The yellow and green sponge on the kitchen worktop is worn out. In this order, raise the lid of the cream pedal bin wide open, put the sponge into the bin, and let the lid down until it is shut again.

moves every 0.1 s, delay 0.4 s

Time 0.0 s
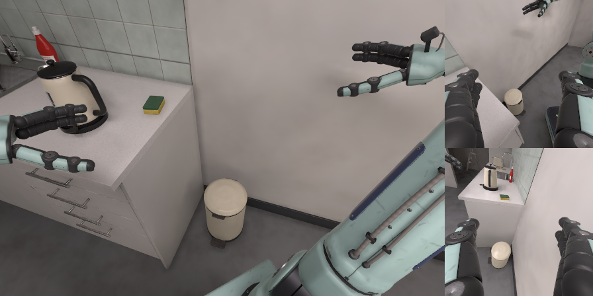C545 R586573395422534552548482586152t500408677i515590678m485590678e576532299 L417590348584533543544505410152t500592677i515409678m485409678e394533244

hold
R497507501499499498500t500504500i500497500m500497500 L505498503499500501500t500496500i500504500m500504500
R492519503496498495500t500507500i500493500m500493500 L512496509497499504500t500493500i500508500m500508500
R487531504493497492500t500510500i500490500m500490500 L520494515494499507500t500490500i500510500m500510500
R483540505492496489500t500510500i500489500m500489500 L525492521493498508500t500489500i500510500m500510500
R480545505492495487500t500509500i500489500m500489500 L527492526492497510500t500490500i500510500m500510500
R477547505492495487500t500508500i500489500m500489500 L527492531492496511500t500492500i500511500m500511500
R476547504493496487500t500506499i500490499m500490499 L526493534492495512500t500494500i500511500m500511500
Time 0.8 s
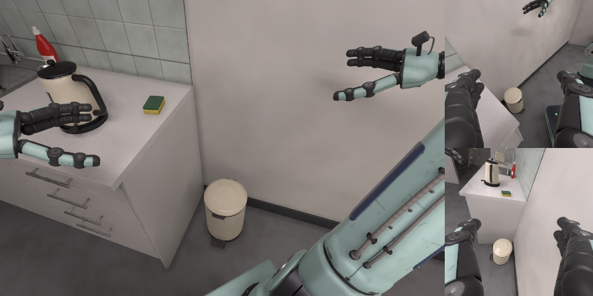C545 R583578395422540549546483587149t500414677i515585679m485585679e576532300 L421589351582538542544504410149t500587677i515415678m485415678e395533244

R475547503493496488500t500506499i500489499m500489499 L523495537492495512500t500495500i500511500m500511500
R475546502494495488500t500506500i500489500m500489500 L518497539493494512500t500494500i500504500m500504500
R474546502494495488500t500507500i500489500m500489500 L514499541494493511500t500493500i500504500m500504500
R473546501495495489500t500508500i500494500m500494500 L511501542495492511500t500492500i500503500m500503500
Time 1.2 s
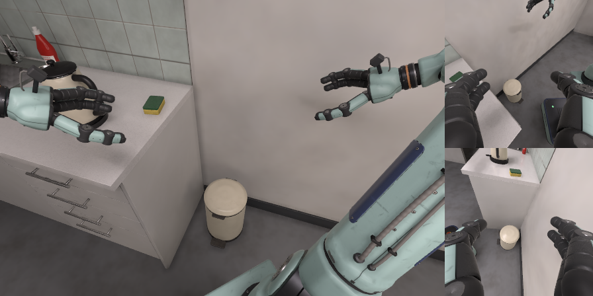C545 R574599397428558537537486592124t500425677i515571679m485571679e576533302 L432586362574554539547499412124t500575677i515428678m485428678e400531249

R472546501496496489500t500509500i500495500m500495500 L507503542496491510500t500501500i500504500m500504500
R472545501497496490500t500509500i500497500m500497500 L504505543497490509500t500491501i500512500m500512500
R472545500497495490500t500500501i500497500m500497500 L501507542497490509500t500501500i500501500m500501500
R471545499498496490500t500508501i500489500m500489500 L497509542498490509500t500497499
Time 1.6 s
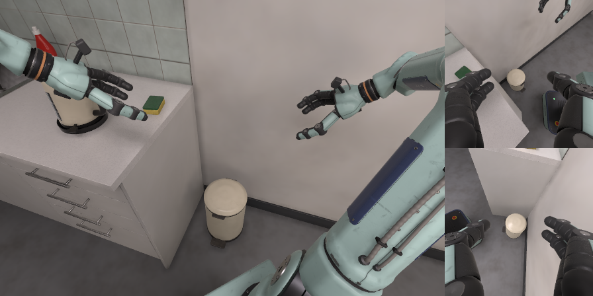C545 R563619398436572526527489596104t500432677i515559678m485559678e575533304 L439585379560570538555498417109t500568677i515436678m485436678e408533263

R471545499498496491500t500499500i500499500m500499500 L496511542499489508500
R470544499499496492500t500504499 L493513540500488506500
R470545499500496492500t500501499 L492514539500487506500
R470545498501496492500e501513524 L490516539500486505500
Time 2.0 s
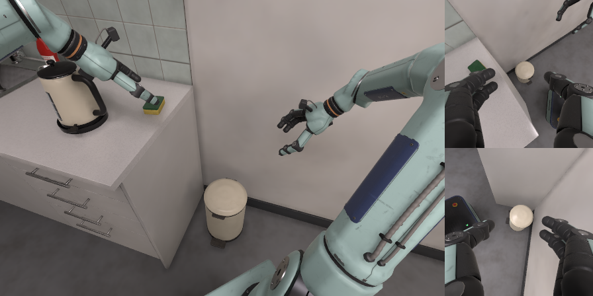C545 R552640398446582518519491598093t500439677i515555678m485555678e576536310 L440588398544580541566502425098t500563678i515442678m485442678e418539279

R470545498501496492500 L490517537501485504500
R471545498501497492500 L489519535501485503500
R470545498502497493500 L489519532501485503500
R471545497503497493500 L489521529502485502500
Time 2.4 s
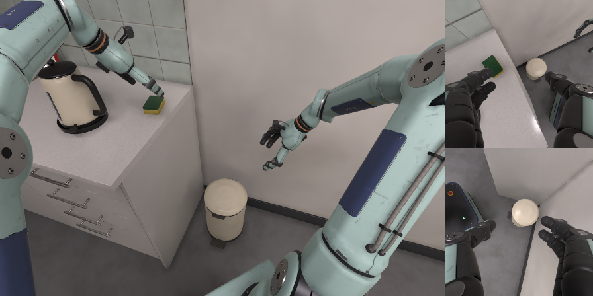C545 R539660398455588514512490599088t500443677i515554678m485554678e576540320 L437593415529584546578508438102t500563676i515439678m485439678e426548294

R471545497504497494500 L491520525502485501500
R471545497505498494500 L492519522502485500500
R471546497505498494500 L493519520502485499500
R472546498506498494500 L495518516502487498500
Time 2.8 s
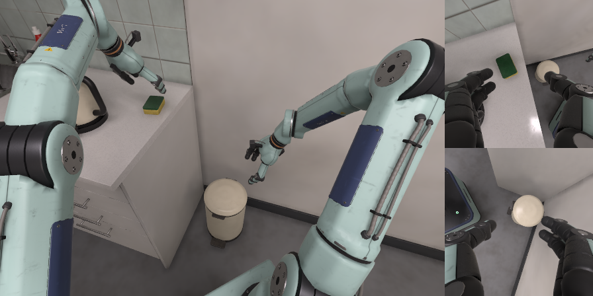C545 R526680397464592513505488599088t500443677i515554678m485554678e574547333 L433601429514585551589511456102t500563676i515439678m485439678e431562307

R473547498507499494500 L496516512502488499500
R474547498508500494500 L498514509501489499500
R475548499509500495500 L499512508501491498500
R477548499510500495500 L498512506501494498500
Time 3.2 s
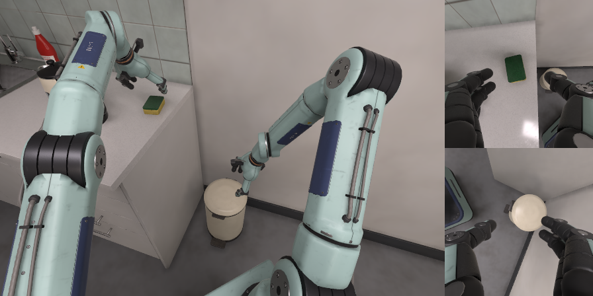C545 R514700396471594518500481598088t500444677i515554678m485554678e562555348 L429610439503584554597511477102t500563676i515439678m485439678e434573314

R478548499511501495500e449544522 L498511505501496499500
R480548500512502496500e463552522 L500508503
R482549502513503496500e477561522 L500504502
R485549502514503496500e485567520
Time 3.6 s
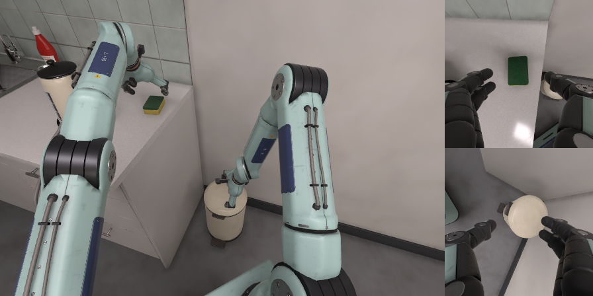C545 R502721396477593528497470595088t500444677i515554678m485554678e539568361 L428616443497583556599509492102t500563676i515439678m485439678e436578317

R489547502515504497500e486569515
R492543503515505498500e485568509
R495537503514505498500e485560504
R498531504511504499500e485550499
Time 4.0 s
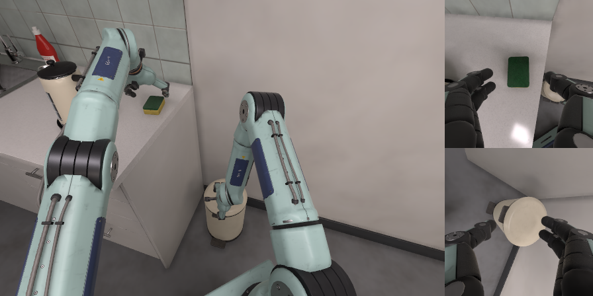C545 R493742397483588544497454589088t500444677i515554678m485554678e523590371 L428619444496583556599508494102t500563676i515439678m485439678e436580318

R500526504507503500500e493536499
R502520504
R502510503
hold
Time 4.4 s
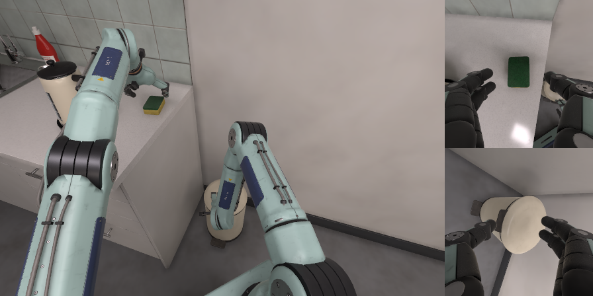C545 R490759398489578562501438578088t500444677i515554678m485554678e517617375 L428619444496583556599508494102t500563676i515439678m485439678e436580318

hold
hold
R501508501 L498510502t500498500i500502500m500502500
R501516503 L496520504t500494500i500505500m500505500
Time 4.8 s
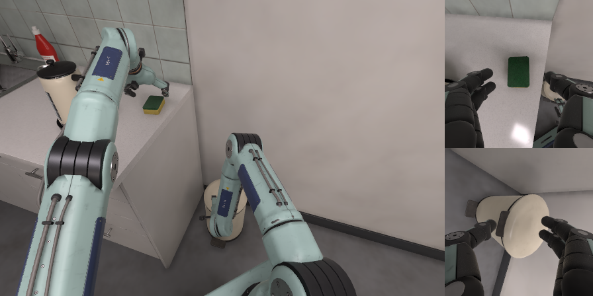C545 R490765400490575565502435576088t500444677i515554678m485554678e515628375 L428618444496583556599508494102t500563676i515439678m485439678e436580318

R501521503 L496527506t500491500i500509500m500509500
R501521503 L498526507t500489500i500511500m500511500
R502521505 L499525507i500512500m500512500
R503519509500499500500 L499523507t500494500i500512500m500512500
R504513513 L499518506t500495500i500512500m500512500
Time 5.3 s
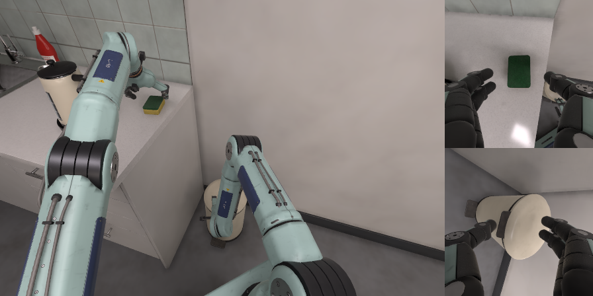C545 R490768401490575565502435576088t500444677i515554678m485554678e515631375 L427623445496583556599508494098t500561676i515440678m485440678e436580318

R505506515 L499513504t500493500i500512500m500512500
R505502513 L499506502t500490500i500505500m500505500
R503500510 Lt500489500i500505500m500505500
R502499506 Lt500498499i500503499m500503499
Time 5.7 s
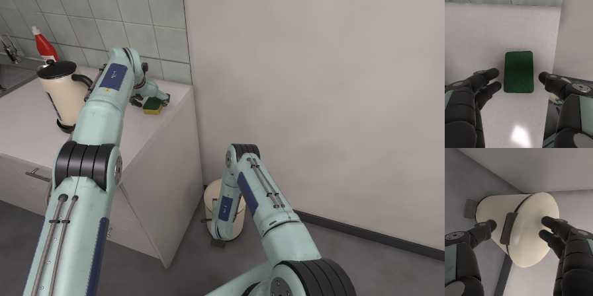C545 R491777403490575565502435576088t500444677i515554678m485554678e515639374 L426634448496583556599508494075t500551676i515453678m485453678e436586320

Lt500494499i500508499m500508499
Lt500490498i500512498m500512498
Rt500501500 Lt500488498m500512498
Lt500489498i500509498m500511498
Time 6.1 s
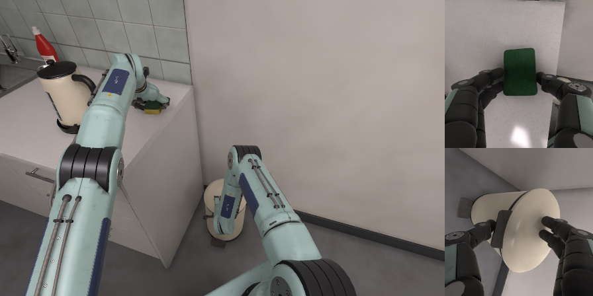C545 R493779409490575565502435576088t500444677i515554678m485554678e516640374 L426637449496583556599508494058t500543677i515462678m485462678e435588322

R500500500 Lt500489498i500509498m500510498
Lt500492499i500507499
Lt500495499i500504500m500506499
Lt500497500m500505500
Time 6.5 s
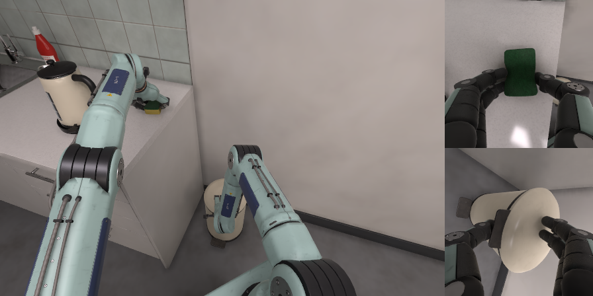C545 R493779409490575565502435576088t500443676i515554678m485554678e516640374 L426637449496583556599508494047t500538676i515470677m485468678e435588321

R500499500i500498500m500498500 L501499500t500499500i500501500m500503500
R500494499i500495500m500495500 L501493499t500499500i500501500m500503500
R500487498i500491500m500491500 L501485497t500499500
R500480498i500489500m500489500 L504474493500501501500t500499500i500501500m500503500
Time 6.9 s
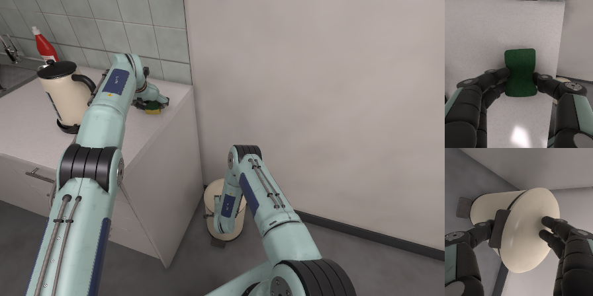C545 R493779409490575565502435576088t500443676i515554678m485554678e516640374 L426637449496583556599508494040t500534676i515473677m485471677e435588322

R501474501500501500500i500488500m500488500 L509469489500502502500i500501500
R503471506499502500500i500488500m500488500 L515469485501504503500m500503500
R505469512498502500500i500488500m500488500 L520472481501505504500i500501500m500503499
R506467516497502501500t500501500i500493500m500493500 L525479478501505504500
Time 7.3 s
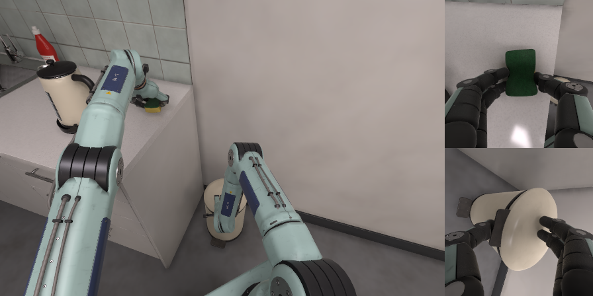C545 R493775408490575565502435576082t500443676i515548678m485548678e517638374 L427633448496583556599509494044t500538677i515472678m485470678e436587321

R508464519497504502500t500505501i500501500m500501500 L529487477501505504500t500497500e525461473
R510462524497505502500t500511500i500500499m500500499 L532496475501505504500
R511462528496506502500t500516500i500497499m500497499 L535505474501505504500i500501500
R511462530495506503500 L535515474500505504500t500497499
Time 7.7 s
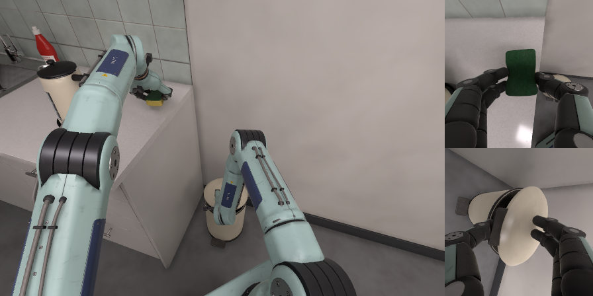C545 R495763411491576564504436577071t500442676i515535678m485535678e518625376 L434620441496582558598513488046t500539677i515471678m485469679e441572314

R511464533495506503500t500513499i500491499m500491499 L533523476500504503500
R513467536495506503500t500512499i500491499m500491499 L531528479501504503500
R514470538496506503500t500511499i500491499m500491499 L528533481500504503500
R515474540496506504500t500510499i500491499m500491499 L524537484500504503500
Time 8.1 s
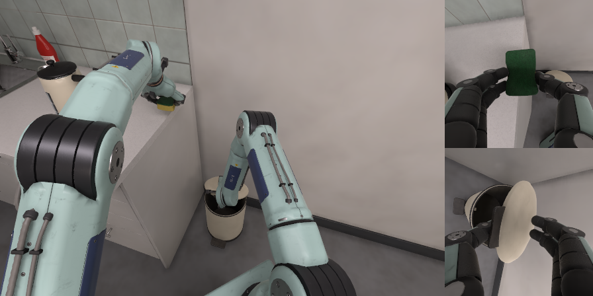C545 R499747421493580560512441580059t500452676i515533677m485533677e522608376 L448620430496580560596519481048t500540677i515471678m485469679e451557302

R514479540496505504500t500509498i500492499m500492499 L521540487500503502500
R513483538497505503500t500508498i500492499m500492499 L519542488500503502500
R512486535497505502500t500507499i500494500m500494500 L517544490501503502500
R511490532498504502500t500502502i500511502m500511502 L514543492501503502500
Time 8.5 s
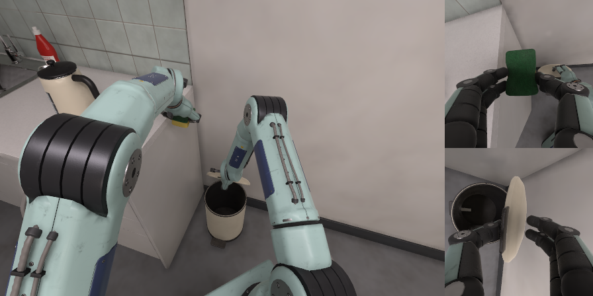C545 R504734436494583556522447582038t500463676i515523676m485523676e526594373 L461633422496579561594524475048t500540677i515470679m485469679e460552295

R510493529498504502500t500501503m500514503 L511541493500502502500
R509495526498503502500i500512502m500515502 L509536495500502501500
R506497522499502502500m500506501 L507532496501502501500
R506498518500502501500m500500499 L504527498
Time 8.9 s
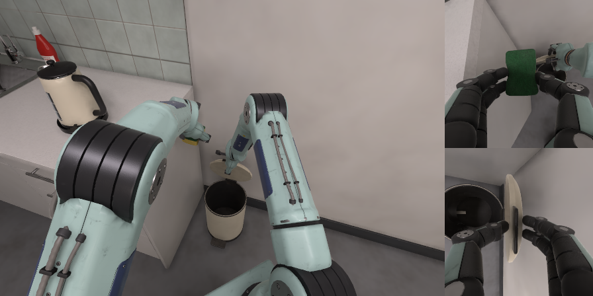C545 R510727452494586552531452582024t500470675i515515676m485517676e526591372 L469652417496579562592527471048t500540677i515470679m485469679e467555295

R505499514500502501500m500498499 L504522498500501501500
R503500510499502501500 L502515499500501500500
R502500505t500500499m500499500 L501507499
hold
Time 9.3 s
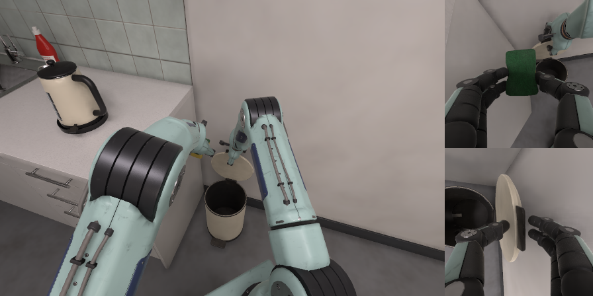C545 R514725462494587550535455582037t500470677i515528678m485531679e524595373 L472667415496578562590530469048t500540677i515470679m485469679e472561298

hold
L500500500
hold
R500499500 L500501500
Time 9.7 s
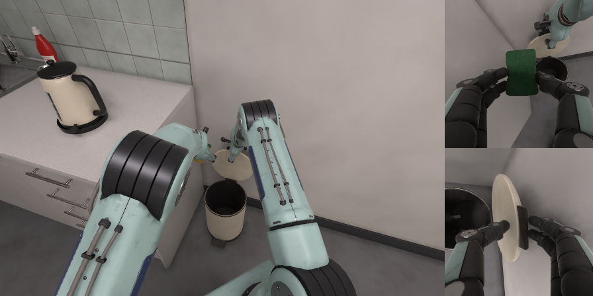C545 R515725466494587549538457582036t500470677i515528678m485529678e522598373 L473672415496578562590530468048t500540677i515470679m485469679e473564300

L500502500
Re500501499 L500504500e501505499
L500505500e501507499
Re499501498 L500506500e500507499
Re499501498 L500507500e500507500
Re498502497 L500510500e500510500
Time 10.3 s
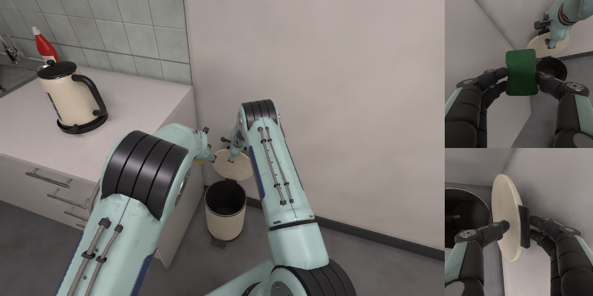C545 R515725466494587549538457582036t500470677i515528678m485529678e522598373 L473673415496578562590530468048t500540677i515470679m485469679e473564301

Re498502497 L500511500e500511499
Re498502496 L500511500e500512499
Re498503496 L500512499e500513499
R500499500e497503496 L500514500e500514500
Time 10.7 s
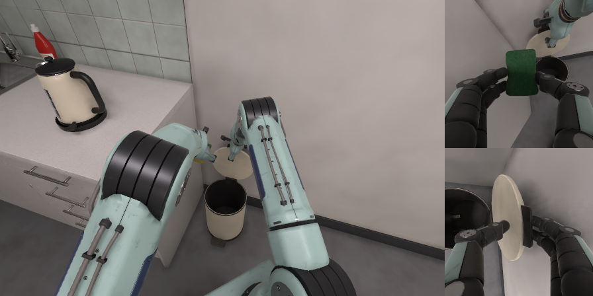C545 R515722466494587549538457582036t500470677i515528678m485529678e522595373 L473672415496578562590530468048t500540677i515470679m485469679e473564301

Re497504495 L500516500e500515500
Re497504495 L500517500e500517500
Re496505494 L500518499e500518499
Re496506494 L500518500e499518499
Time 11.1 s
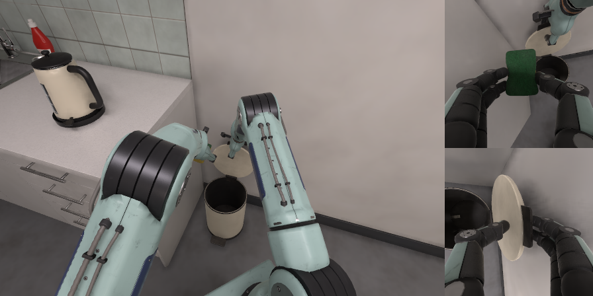C545 R515716466494587549538456582036t500470677i515528678m485529678e521591371 L473672415496578562590530468048t500540677i515470679m485469679e473564300

R500499500e496506493 L500519500e499520500
Re496507493 L499520500e500520500
Re496507493 L500520500e500521500
Re496508493 L500521500e500521500
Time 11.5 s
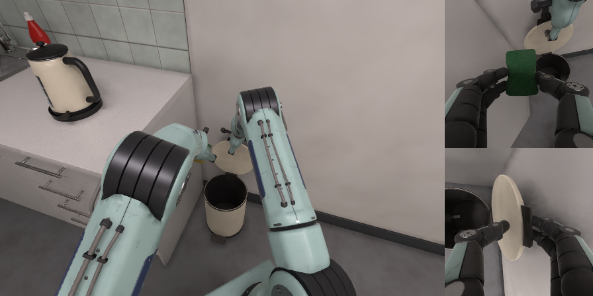C545 R515709466494587549538456582036t500470677i515528678m485529678e520586369 L473672415496578562590530468048t500540677i515470679m485469679e473564300

Re496508493 L500522500e500522500
Re497509493 L500523500e500522500
Re497509492 L500523500e500522500
R500500500500500500500e496510492 L500523500e500522500
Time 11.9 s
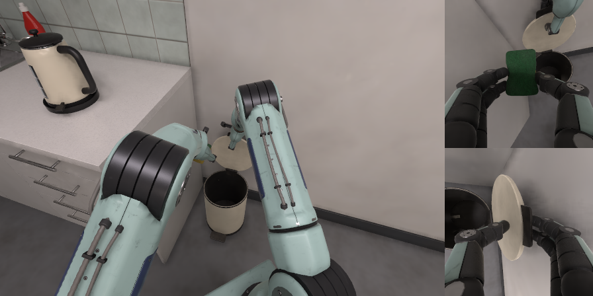C545 R515700466494587549538456582036t500470677i515528678m485529678e519580366 L473672415496578562590530468048t500540677i515470679m485469679e473564301

Re496510492 L500523500e500522500
Re497510492 L500523499e500522500
Re497511492 L500523499e500522500
R500500500e497511492 L500522500e500522500
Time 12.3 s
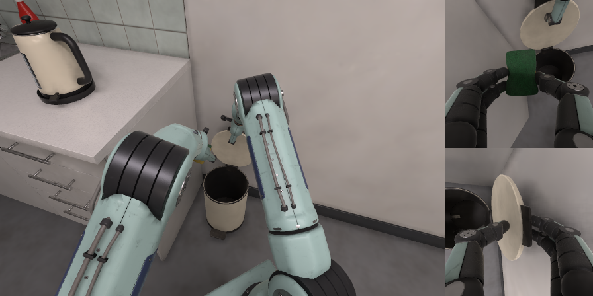C545 R515691466494587549538457582036t500470677i515528678m485529678e518574363 L473673415496578562590530468048t500540677i515470679m485469679e473564301

Re497511492 L500521500e500522500
Re498512493 L499522500e500522500
Re498512493 L500522500e500521500
Re498512493 L500520500e500520500
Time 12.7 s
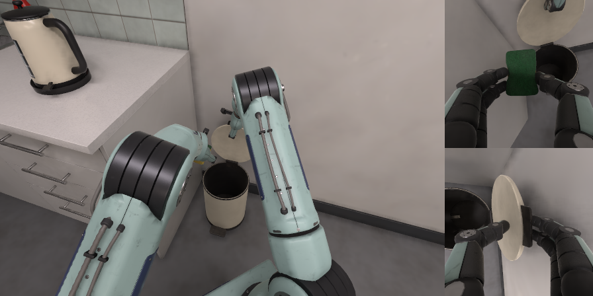C545 R515682466494587549538456582036t500470677i515528678m485529678e517569360 L473674414496578562590530468048t500540677i515470679m485469679e473565301

Re498512493 L500519500e500520499
Re498513493 L500520500e500520499
Re499513493 L500520500e500520500
Re499513493 L500520500e500520500
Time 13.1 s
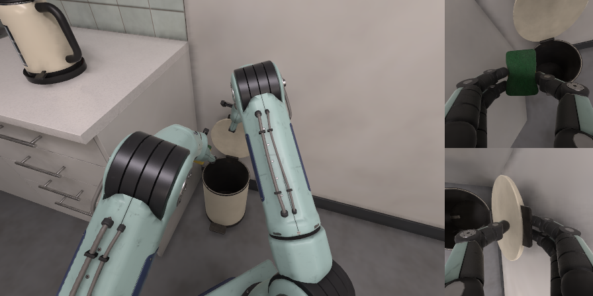C545 R515672466494587549538456582036t500470677i515528678m485529678e516565356 L473674415496578562590530468048t500540677i515470679m485469679e473565301

Re499513494 L500519500e500520499
Re499514494 L500518500e500519499
R500500500e499514494 L500516500e499518498
Re500514494 L500516500e499518498
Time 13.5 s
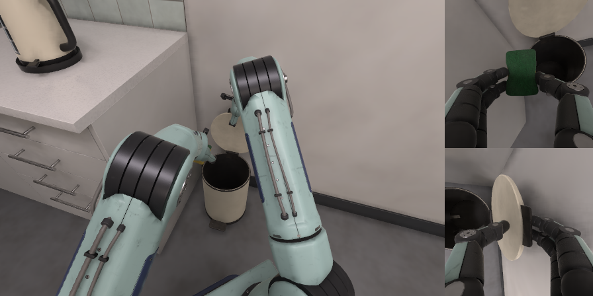C545 R515663466494587549538456582036t500470677i515528678m485529678e515561353 L473673415496578562590530468048t500540677i515470679m485469679e473565301

Re500512495 L500515500e500516499
R500500500e500510496 L500514500e500514500
Re500509497 L500512500e500512500
Re500508497 L500512500e500511500
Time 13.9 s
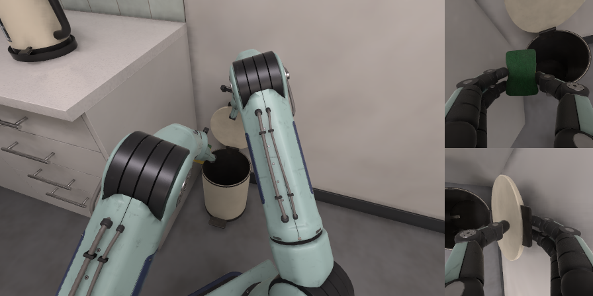C545 R515654466494587549538456582036t500470677i515528678m485529678e515558351 L473672415496578562590530468048t500540677i515470679m485469679e473564301

Re500507498 L500510500e500510500
Re500507498 L500509499e500509500
R500501500 L500508499e500507500
L500506500e500506500
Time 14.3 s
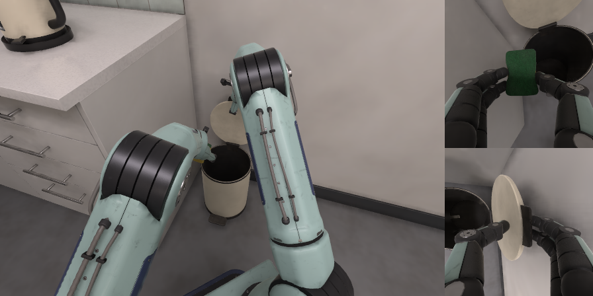C545 R515648466494587549538456582036t500470677i515528678m485529678e515556349 L473672415496578562590530468048t500540677i515470679m485469679e473564300

L500504500e500505500
L499503500e500503500
L500501500e500501500
L500501500e500501501
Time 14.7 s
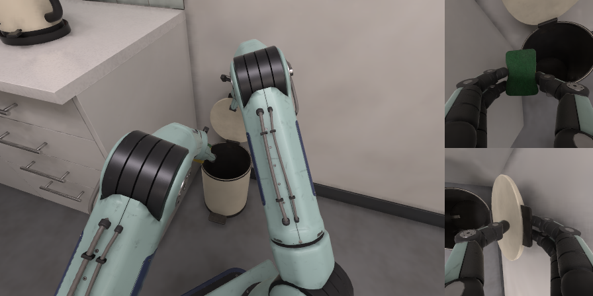C545 R515644466494587549538456582036t500470677i515528678m485529678e515555348 L473672414496578562590530468048t500540677i515470679m485469679e473564300

Le500501500
hold
hold
L511498502499502499500
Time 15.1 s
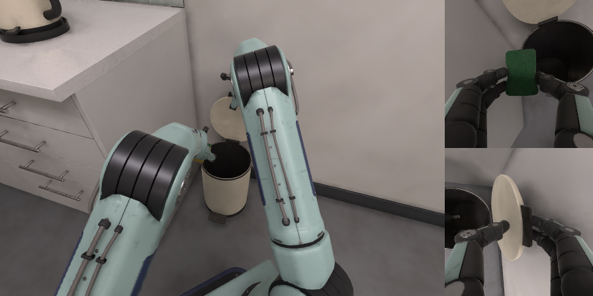C545 R515642466494587549538456582036t500470677i515528678m485529678e515554347 L473672415496578563590530468048t500540677i515470679m485469679e473564300

L523497505498504498500
L533499508497506497500
L538504511497508496500
L537516514496509496500
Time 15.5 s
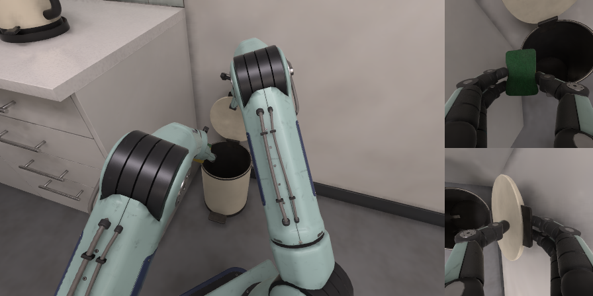C545 R515642466494587549538456582036t500470677i515528678m485529678e515554347 L473672415496578562590530468048t500540677i515470679m485469679e473564300

L533529516496509495500
L526540518497508495500
L518545518498506496500
L513548516499504498500
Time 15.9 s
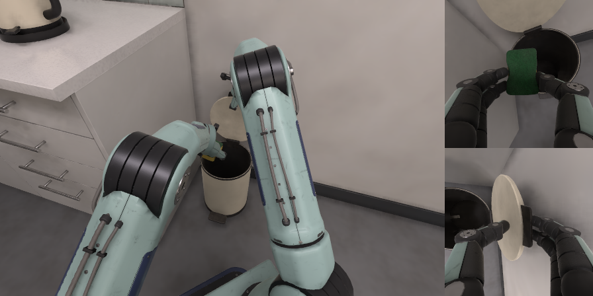C545 R515642466494587549538456582036t500470677i515528678m485529678e515554347 L486672418505580559588525459048t500540677i515470679m485469679e472567303

L510549515
L509548515
L507546514
L505540512
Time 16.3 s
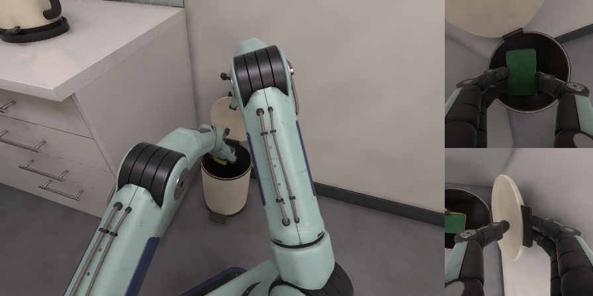C545 R515642466494587549538456582036t500470677i515528678m485529678e515554347 L498687425515583554584518449048t500540677i515470679m485469679e468583314

L503536510
L503530509
L502526508
L502520506
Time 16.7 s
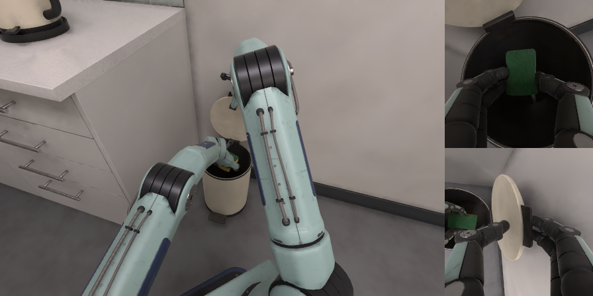C545 R515642466494587549538456582036t500470677i515528678m485529678e515554347 L503707431517583553583517447048t500540677i515470679m485469679e470605320

L501516504
L500509503
L500503501
hold
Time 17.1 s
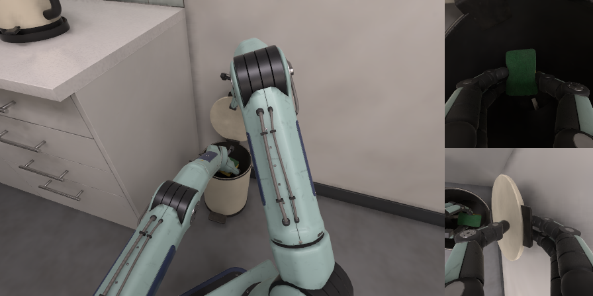C545 R515642466494587549538456582036t500470677i515528678m485529678e515554347 L504721435517583553583517447048t500540677i515470679m485469679e470623322

hold
Lm500503500
Lt500499500i500497500m500498500
Lt500504500i500489500m500490500
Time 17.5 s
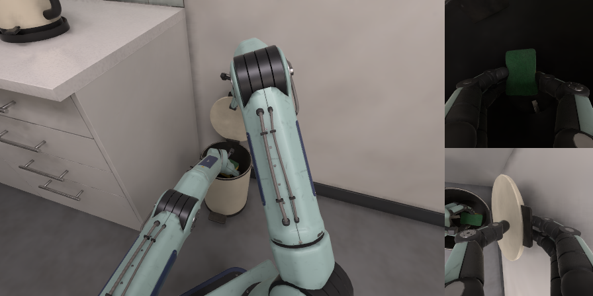C545 R515642466494587549538456582036t500470677i515528678m485529678e515554347 L504725436517583553583517447048t500540677i515470679m485469679e470630322

Lt500508500i500484500m500486499
Lt500507500i500485499m500487499
Lt500506499m500491499
Lt500502500i500496500m500496500
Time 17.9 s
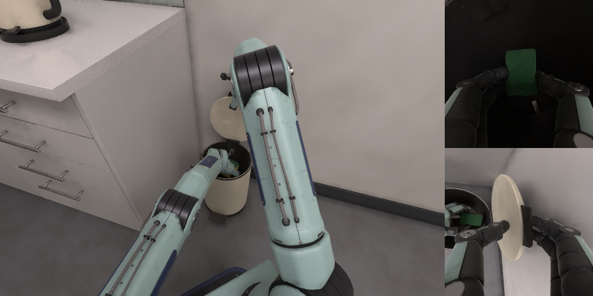C545 R515642466494587549538456582036t500470677i515528678m485529678e515554347 L504725436517583553583517447049t500540677i515470679m485468679e470630322

Lm500499500
L500498500
L499490497i500501500m500501500
L498478494
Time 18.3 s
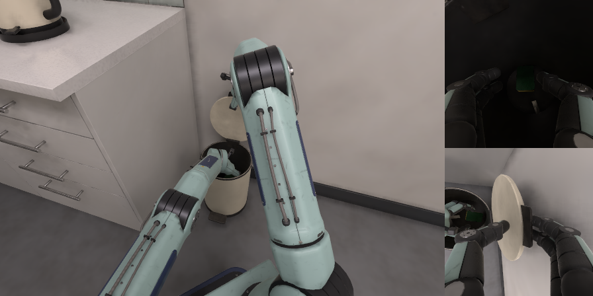C545 R515643466494587549538456582036t500470677i515528678m485529678e515554347 L504725436517583553583517447072t500548677i515453678m485454678e470630322

L496465491
L495456488
L494449487
L493447487
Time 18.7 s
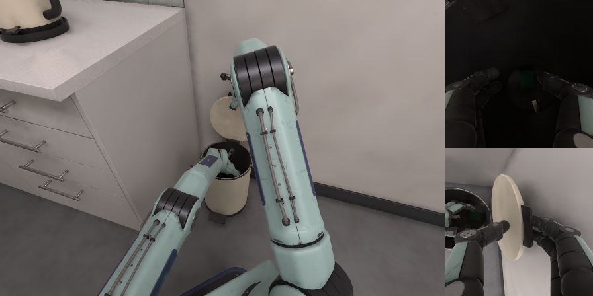C545 R515643466494587549538456582036t500470677i515528678m485529678e515554347 L504724436517583553583517447074t500549677i515452678m485452678e470627322

L492447487e491448488
L491447488
L490446489500500500500
L489446489500501499500
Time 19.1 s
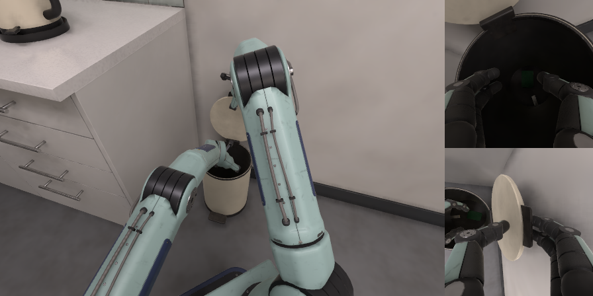C545 R515643466494587549538456582036t500470677i515528678m485529678e515554347 L502706431517582554583517448073t500549677i515453678m485453678e470603320

L488447489501501499500
L487447489501502498500
L487447489502502498500
L484447490502502499500
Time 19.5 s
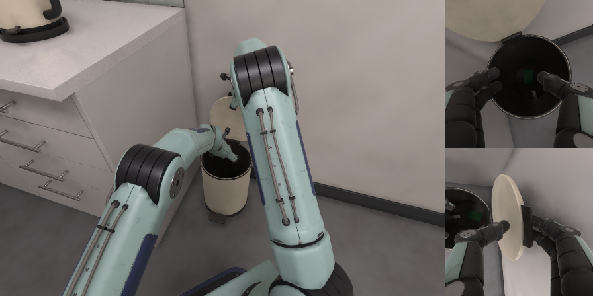C545 R515643466494587549538456582036t500470677i515528678m485529678e515554347 L498683426517582555583517448073t500549677i515453678m485453678e466581314

L486447489501502499500
L485447489501501498500
L486448489501501498500
L486448489502502499500
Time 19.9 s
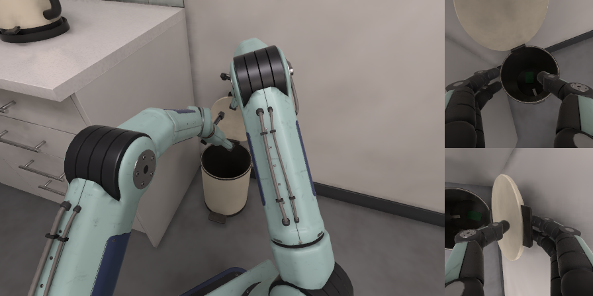C545 R515643466494587549538456582036t500470677i515528678m485529678e515554347 L493660421521580557583517446073t500549677i515453678m485453678e457563306

L485448488502502499500
L484448488501501499500
L485448488501501499500
L486448487501501499500
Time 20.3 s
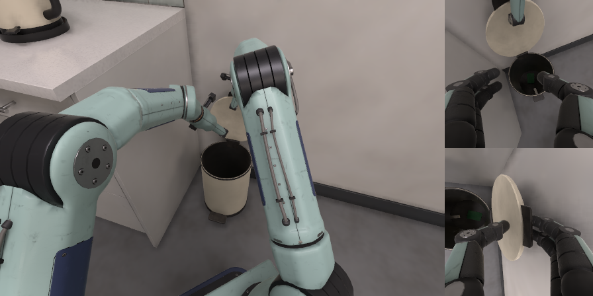C545 R515643466494587549538456582036t500470677i515528678m485529678e515554348 L487637416524578558582516445073t500549677i515453678m485453678e449550296

L485447487501501499500
L485448487501501498500
L485449487501501499500
L486449487501501499500
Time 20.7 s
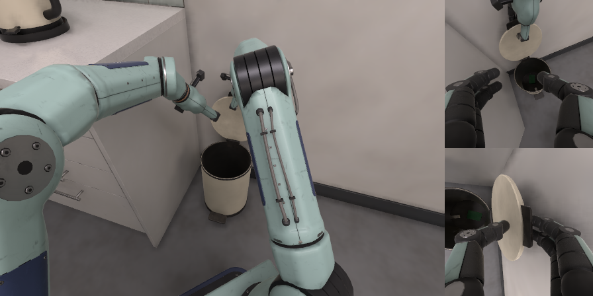C545 R515643466494587549538456582036t500470677i515528678m485529678e515554347 L481614411526575560581517444073t500549677i515453678m485453678e442541285

L487450487501501499500
L486453487501501499500
L488459489
L490465491500501500500
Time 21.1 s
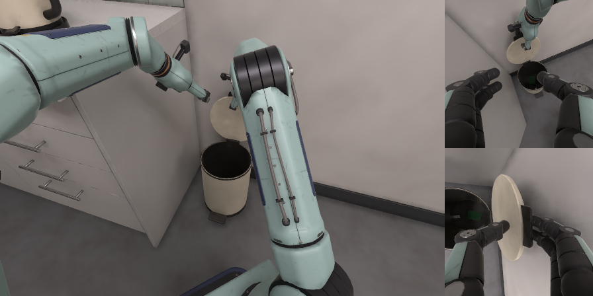C545 R515643466494587549538456582036t500470677i515528678m485529678e515554347 L474592405529574561580516443073t500549677i515453678m485453678e436535276

L493473492500501499500
L494479494
L497488497
hold
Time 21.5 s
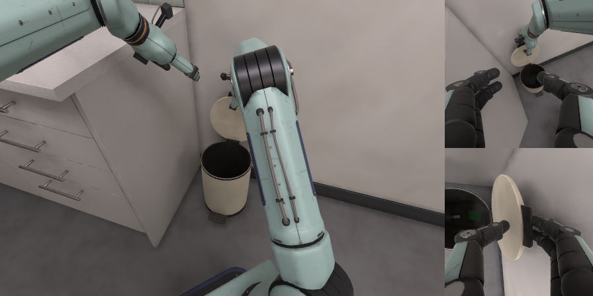C545 R515642466494587549538456582036t500470677i515528678m485529678e515554348 L469572400531572562580516442073t500549677i515453678m485453678e432531270

L500500500
hold
R499500498t500498500i500502500m500502500
R497500491501499499500t500495500i500506500m500505500
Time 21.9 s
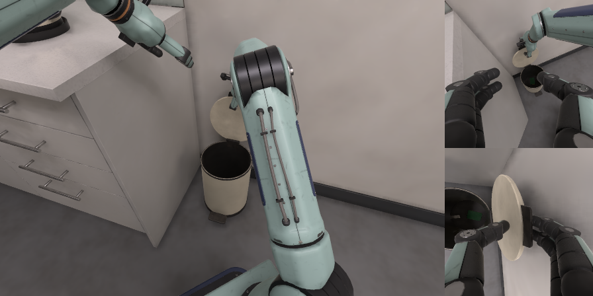C545 R515642466494587549538456582036t500470677i515528678m485529678e515554347 L466562397532572562580516441073t500549677i515453678m485453678e431531268

R494500483502499497500t500493500i500507500m500507500
R491500475503499496500
R489503469504498495500m500503500
R487507463504498494500m500501500
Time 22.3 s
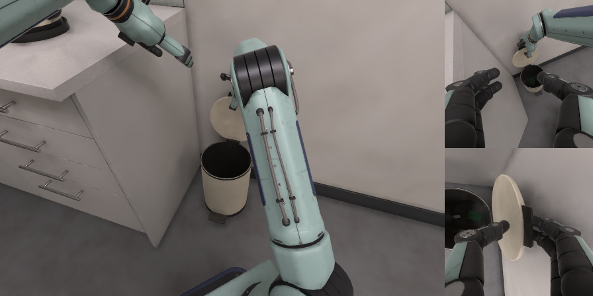C545 R515643465494587549537456582037t500469677i515529678m485529678e515554347 L466562397532572562579515441073t500549677i515453678m485453678e431531268

R485511458504498493500
R484516456505498493500
R484521456506498493500m500499500
R485525458505498493500m500498500
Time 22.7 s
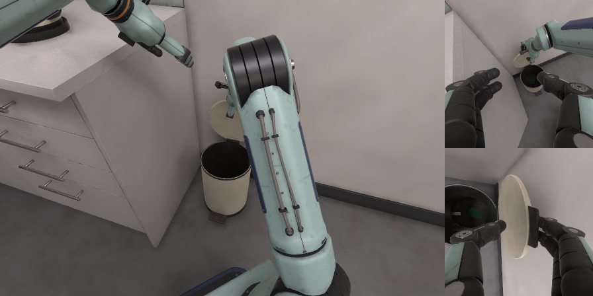C545 R511643454498584554532450580051t500463677i515535678m485537678e512547338 L466562397532572562579515441073t500549677i515453678m485453678e431531268

R485528459505498493500
R487531462506498493500
R487534464506498493500
R488537467506498494500
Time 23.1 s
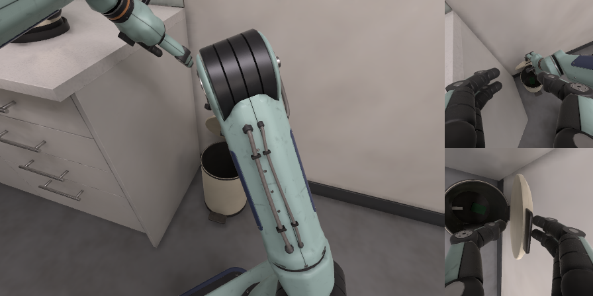C545 R504651435504579561524440576051t500463677i515535678m485537678e503541325 L466562397532572562579515441073t500549677i515453678m485453678e431531268

R489538470507498495500
R491539474506499495500
R493537479505499496500
R494534482505499497500
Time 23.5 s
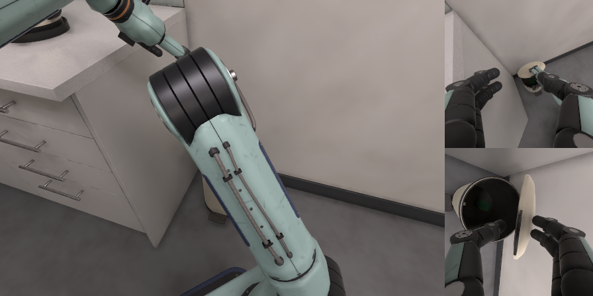C545 R498664419509573568515432571050t500463677i515535678m485536678e489544317 L466562397532572562579515441073t500549677i515453678m485453678e431531268

R495531485503499498500
R495528487502499498500t500501500
R497525490
R498521494
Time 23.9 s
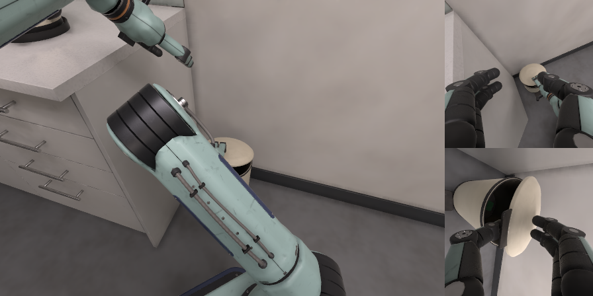C545 R495680409512566574509425565050t500463677i515535678m485536678e473556316 L466562397532572562580516441073t500549677i515453678m485453678e431531268

R499517498500500500500
R500513500
R500509500
R500505500
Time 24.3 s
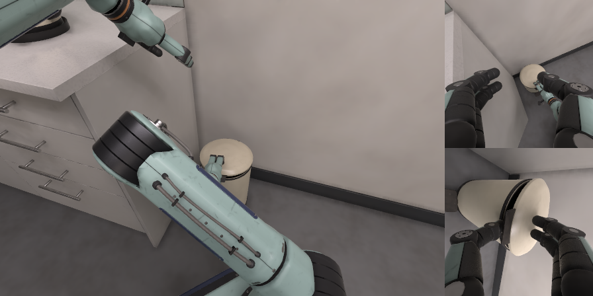C545 R493692404513563577507422563050t500463677i515535678m485536678e463568317 L466562397532572562580516441073t500549677i515453678m485453678e431531268

hold
hold
hold
R498500494t500496500i500503500m500503500
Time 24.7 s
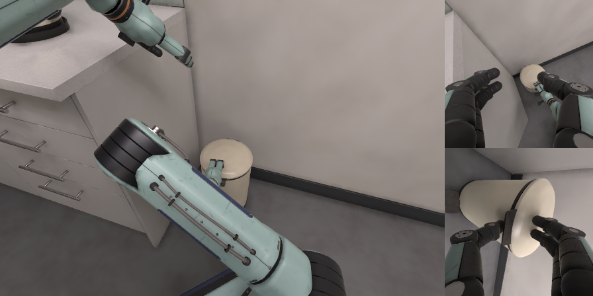C545 R493697404513563577507422562050t500463677i515535678m485536678e460573319 L466562397532572562580516441073t500549677i515453678m485453678e431531268

R496499488t500493500i500507500m500507500
R494496482t500490500i500510500m500510500
R494492480t500489500i500512500m500512500
R494485480496500501500t500488500i500512500m500512500
R495477482492500502500t500490500i500510500m500510500
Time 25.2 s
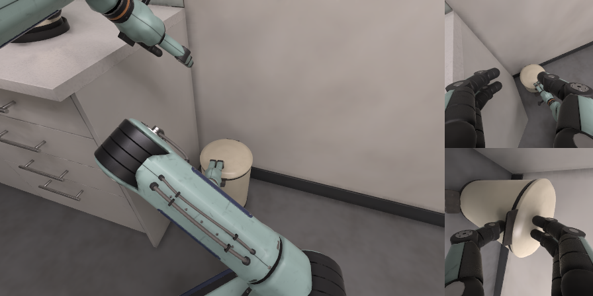C545 R493697403513563577507422563050t500463677i515536678m485536678e460574319 L466562397532572562579515441073t500549677i515453678m485453678e431531268

R496472486491500503500
R496470490492500503500
R498471492493500502500
R498472494495500501500i500501500
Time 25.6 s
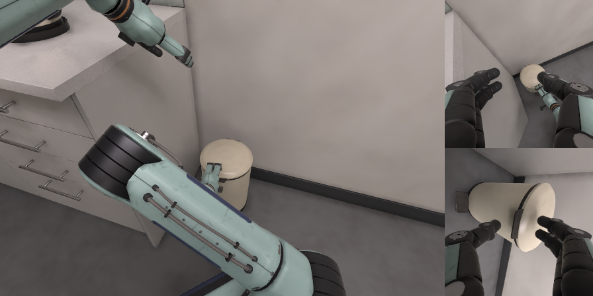C545 R490694395513565575507424564075t500450677i515548678m485548678e460569311 L466562397532572562579515441073t500549677i515453678m485453678e431531268

R498475496496501501500
R499478496497501501500
R499481497498500500500
R499485498498500500500
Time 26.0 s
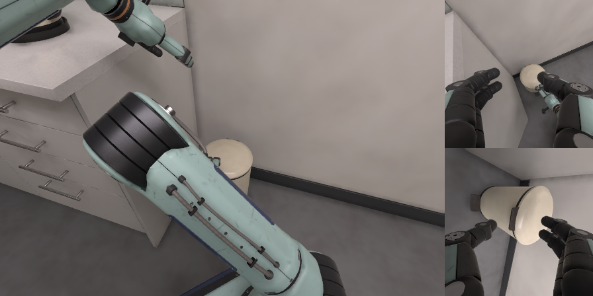C545 R489682390510573567510432573087t500444677i515554678m485554678e472551304 L466562397532572562579515441073t500549677i515453678m485453678e431531268

R499491499
hold
hold
hold
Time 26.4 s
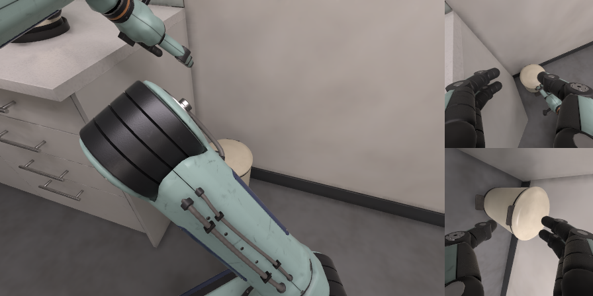C545 R488672388509577564511436576087t500444677i515554678m485554678e478544296 L466562397532572562579515441073t500549677i515453678m485453678e431531268

hold
hold
hold
hold
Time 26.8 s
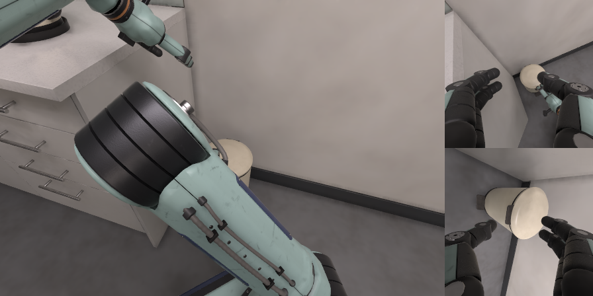C545 R488670387509577563511437577087t500444677i515554678m485554678e478543293 L466562397532572562579515441073t500549677i515453678m485453678e431531268

hold
hold
hold
hold
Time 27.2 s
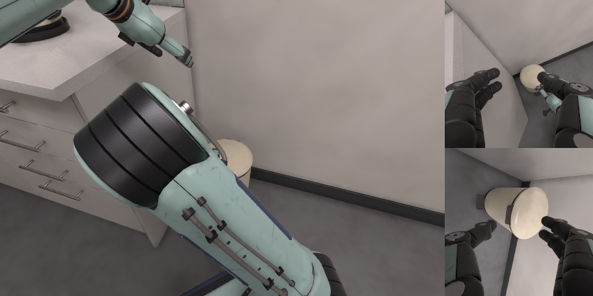C545 R488670388509577563511437576087t500444677i515554678m485554678e478543293 L466562397532572562579516441073t500549677i515453678m485453678e431531268

hold
hold
hold
hold
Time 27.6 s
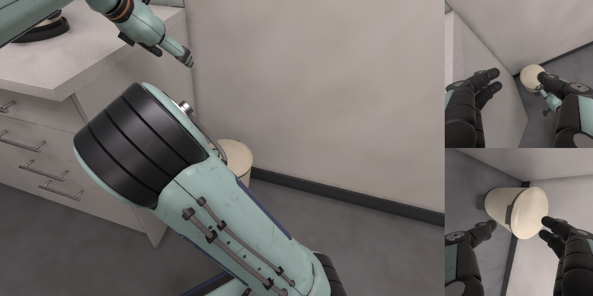C545 R488670388509577563511437576087t500444677i515554678m485554678e478543293 L466562397532572562579516441073t500549677i515453678m485453678e431531268

done
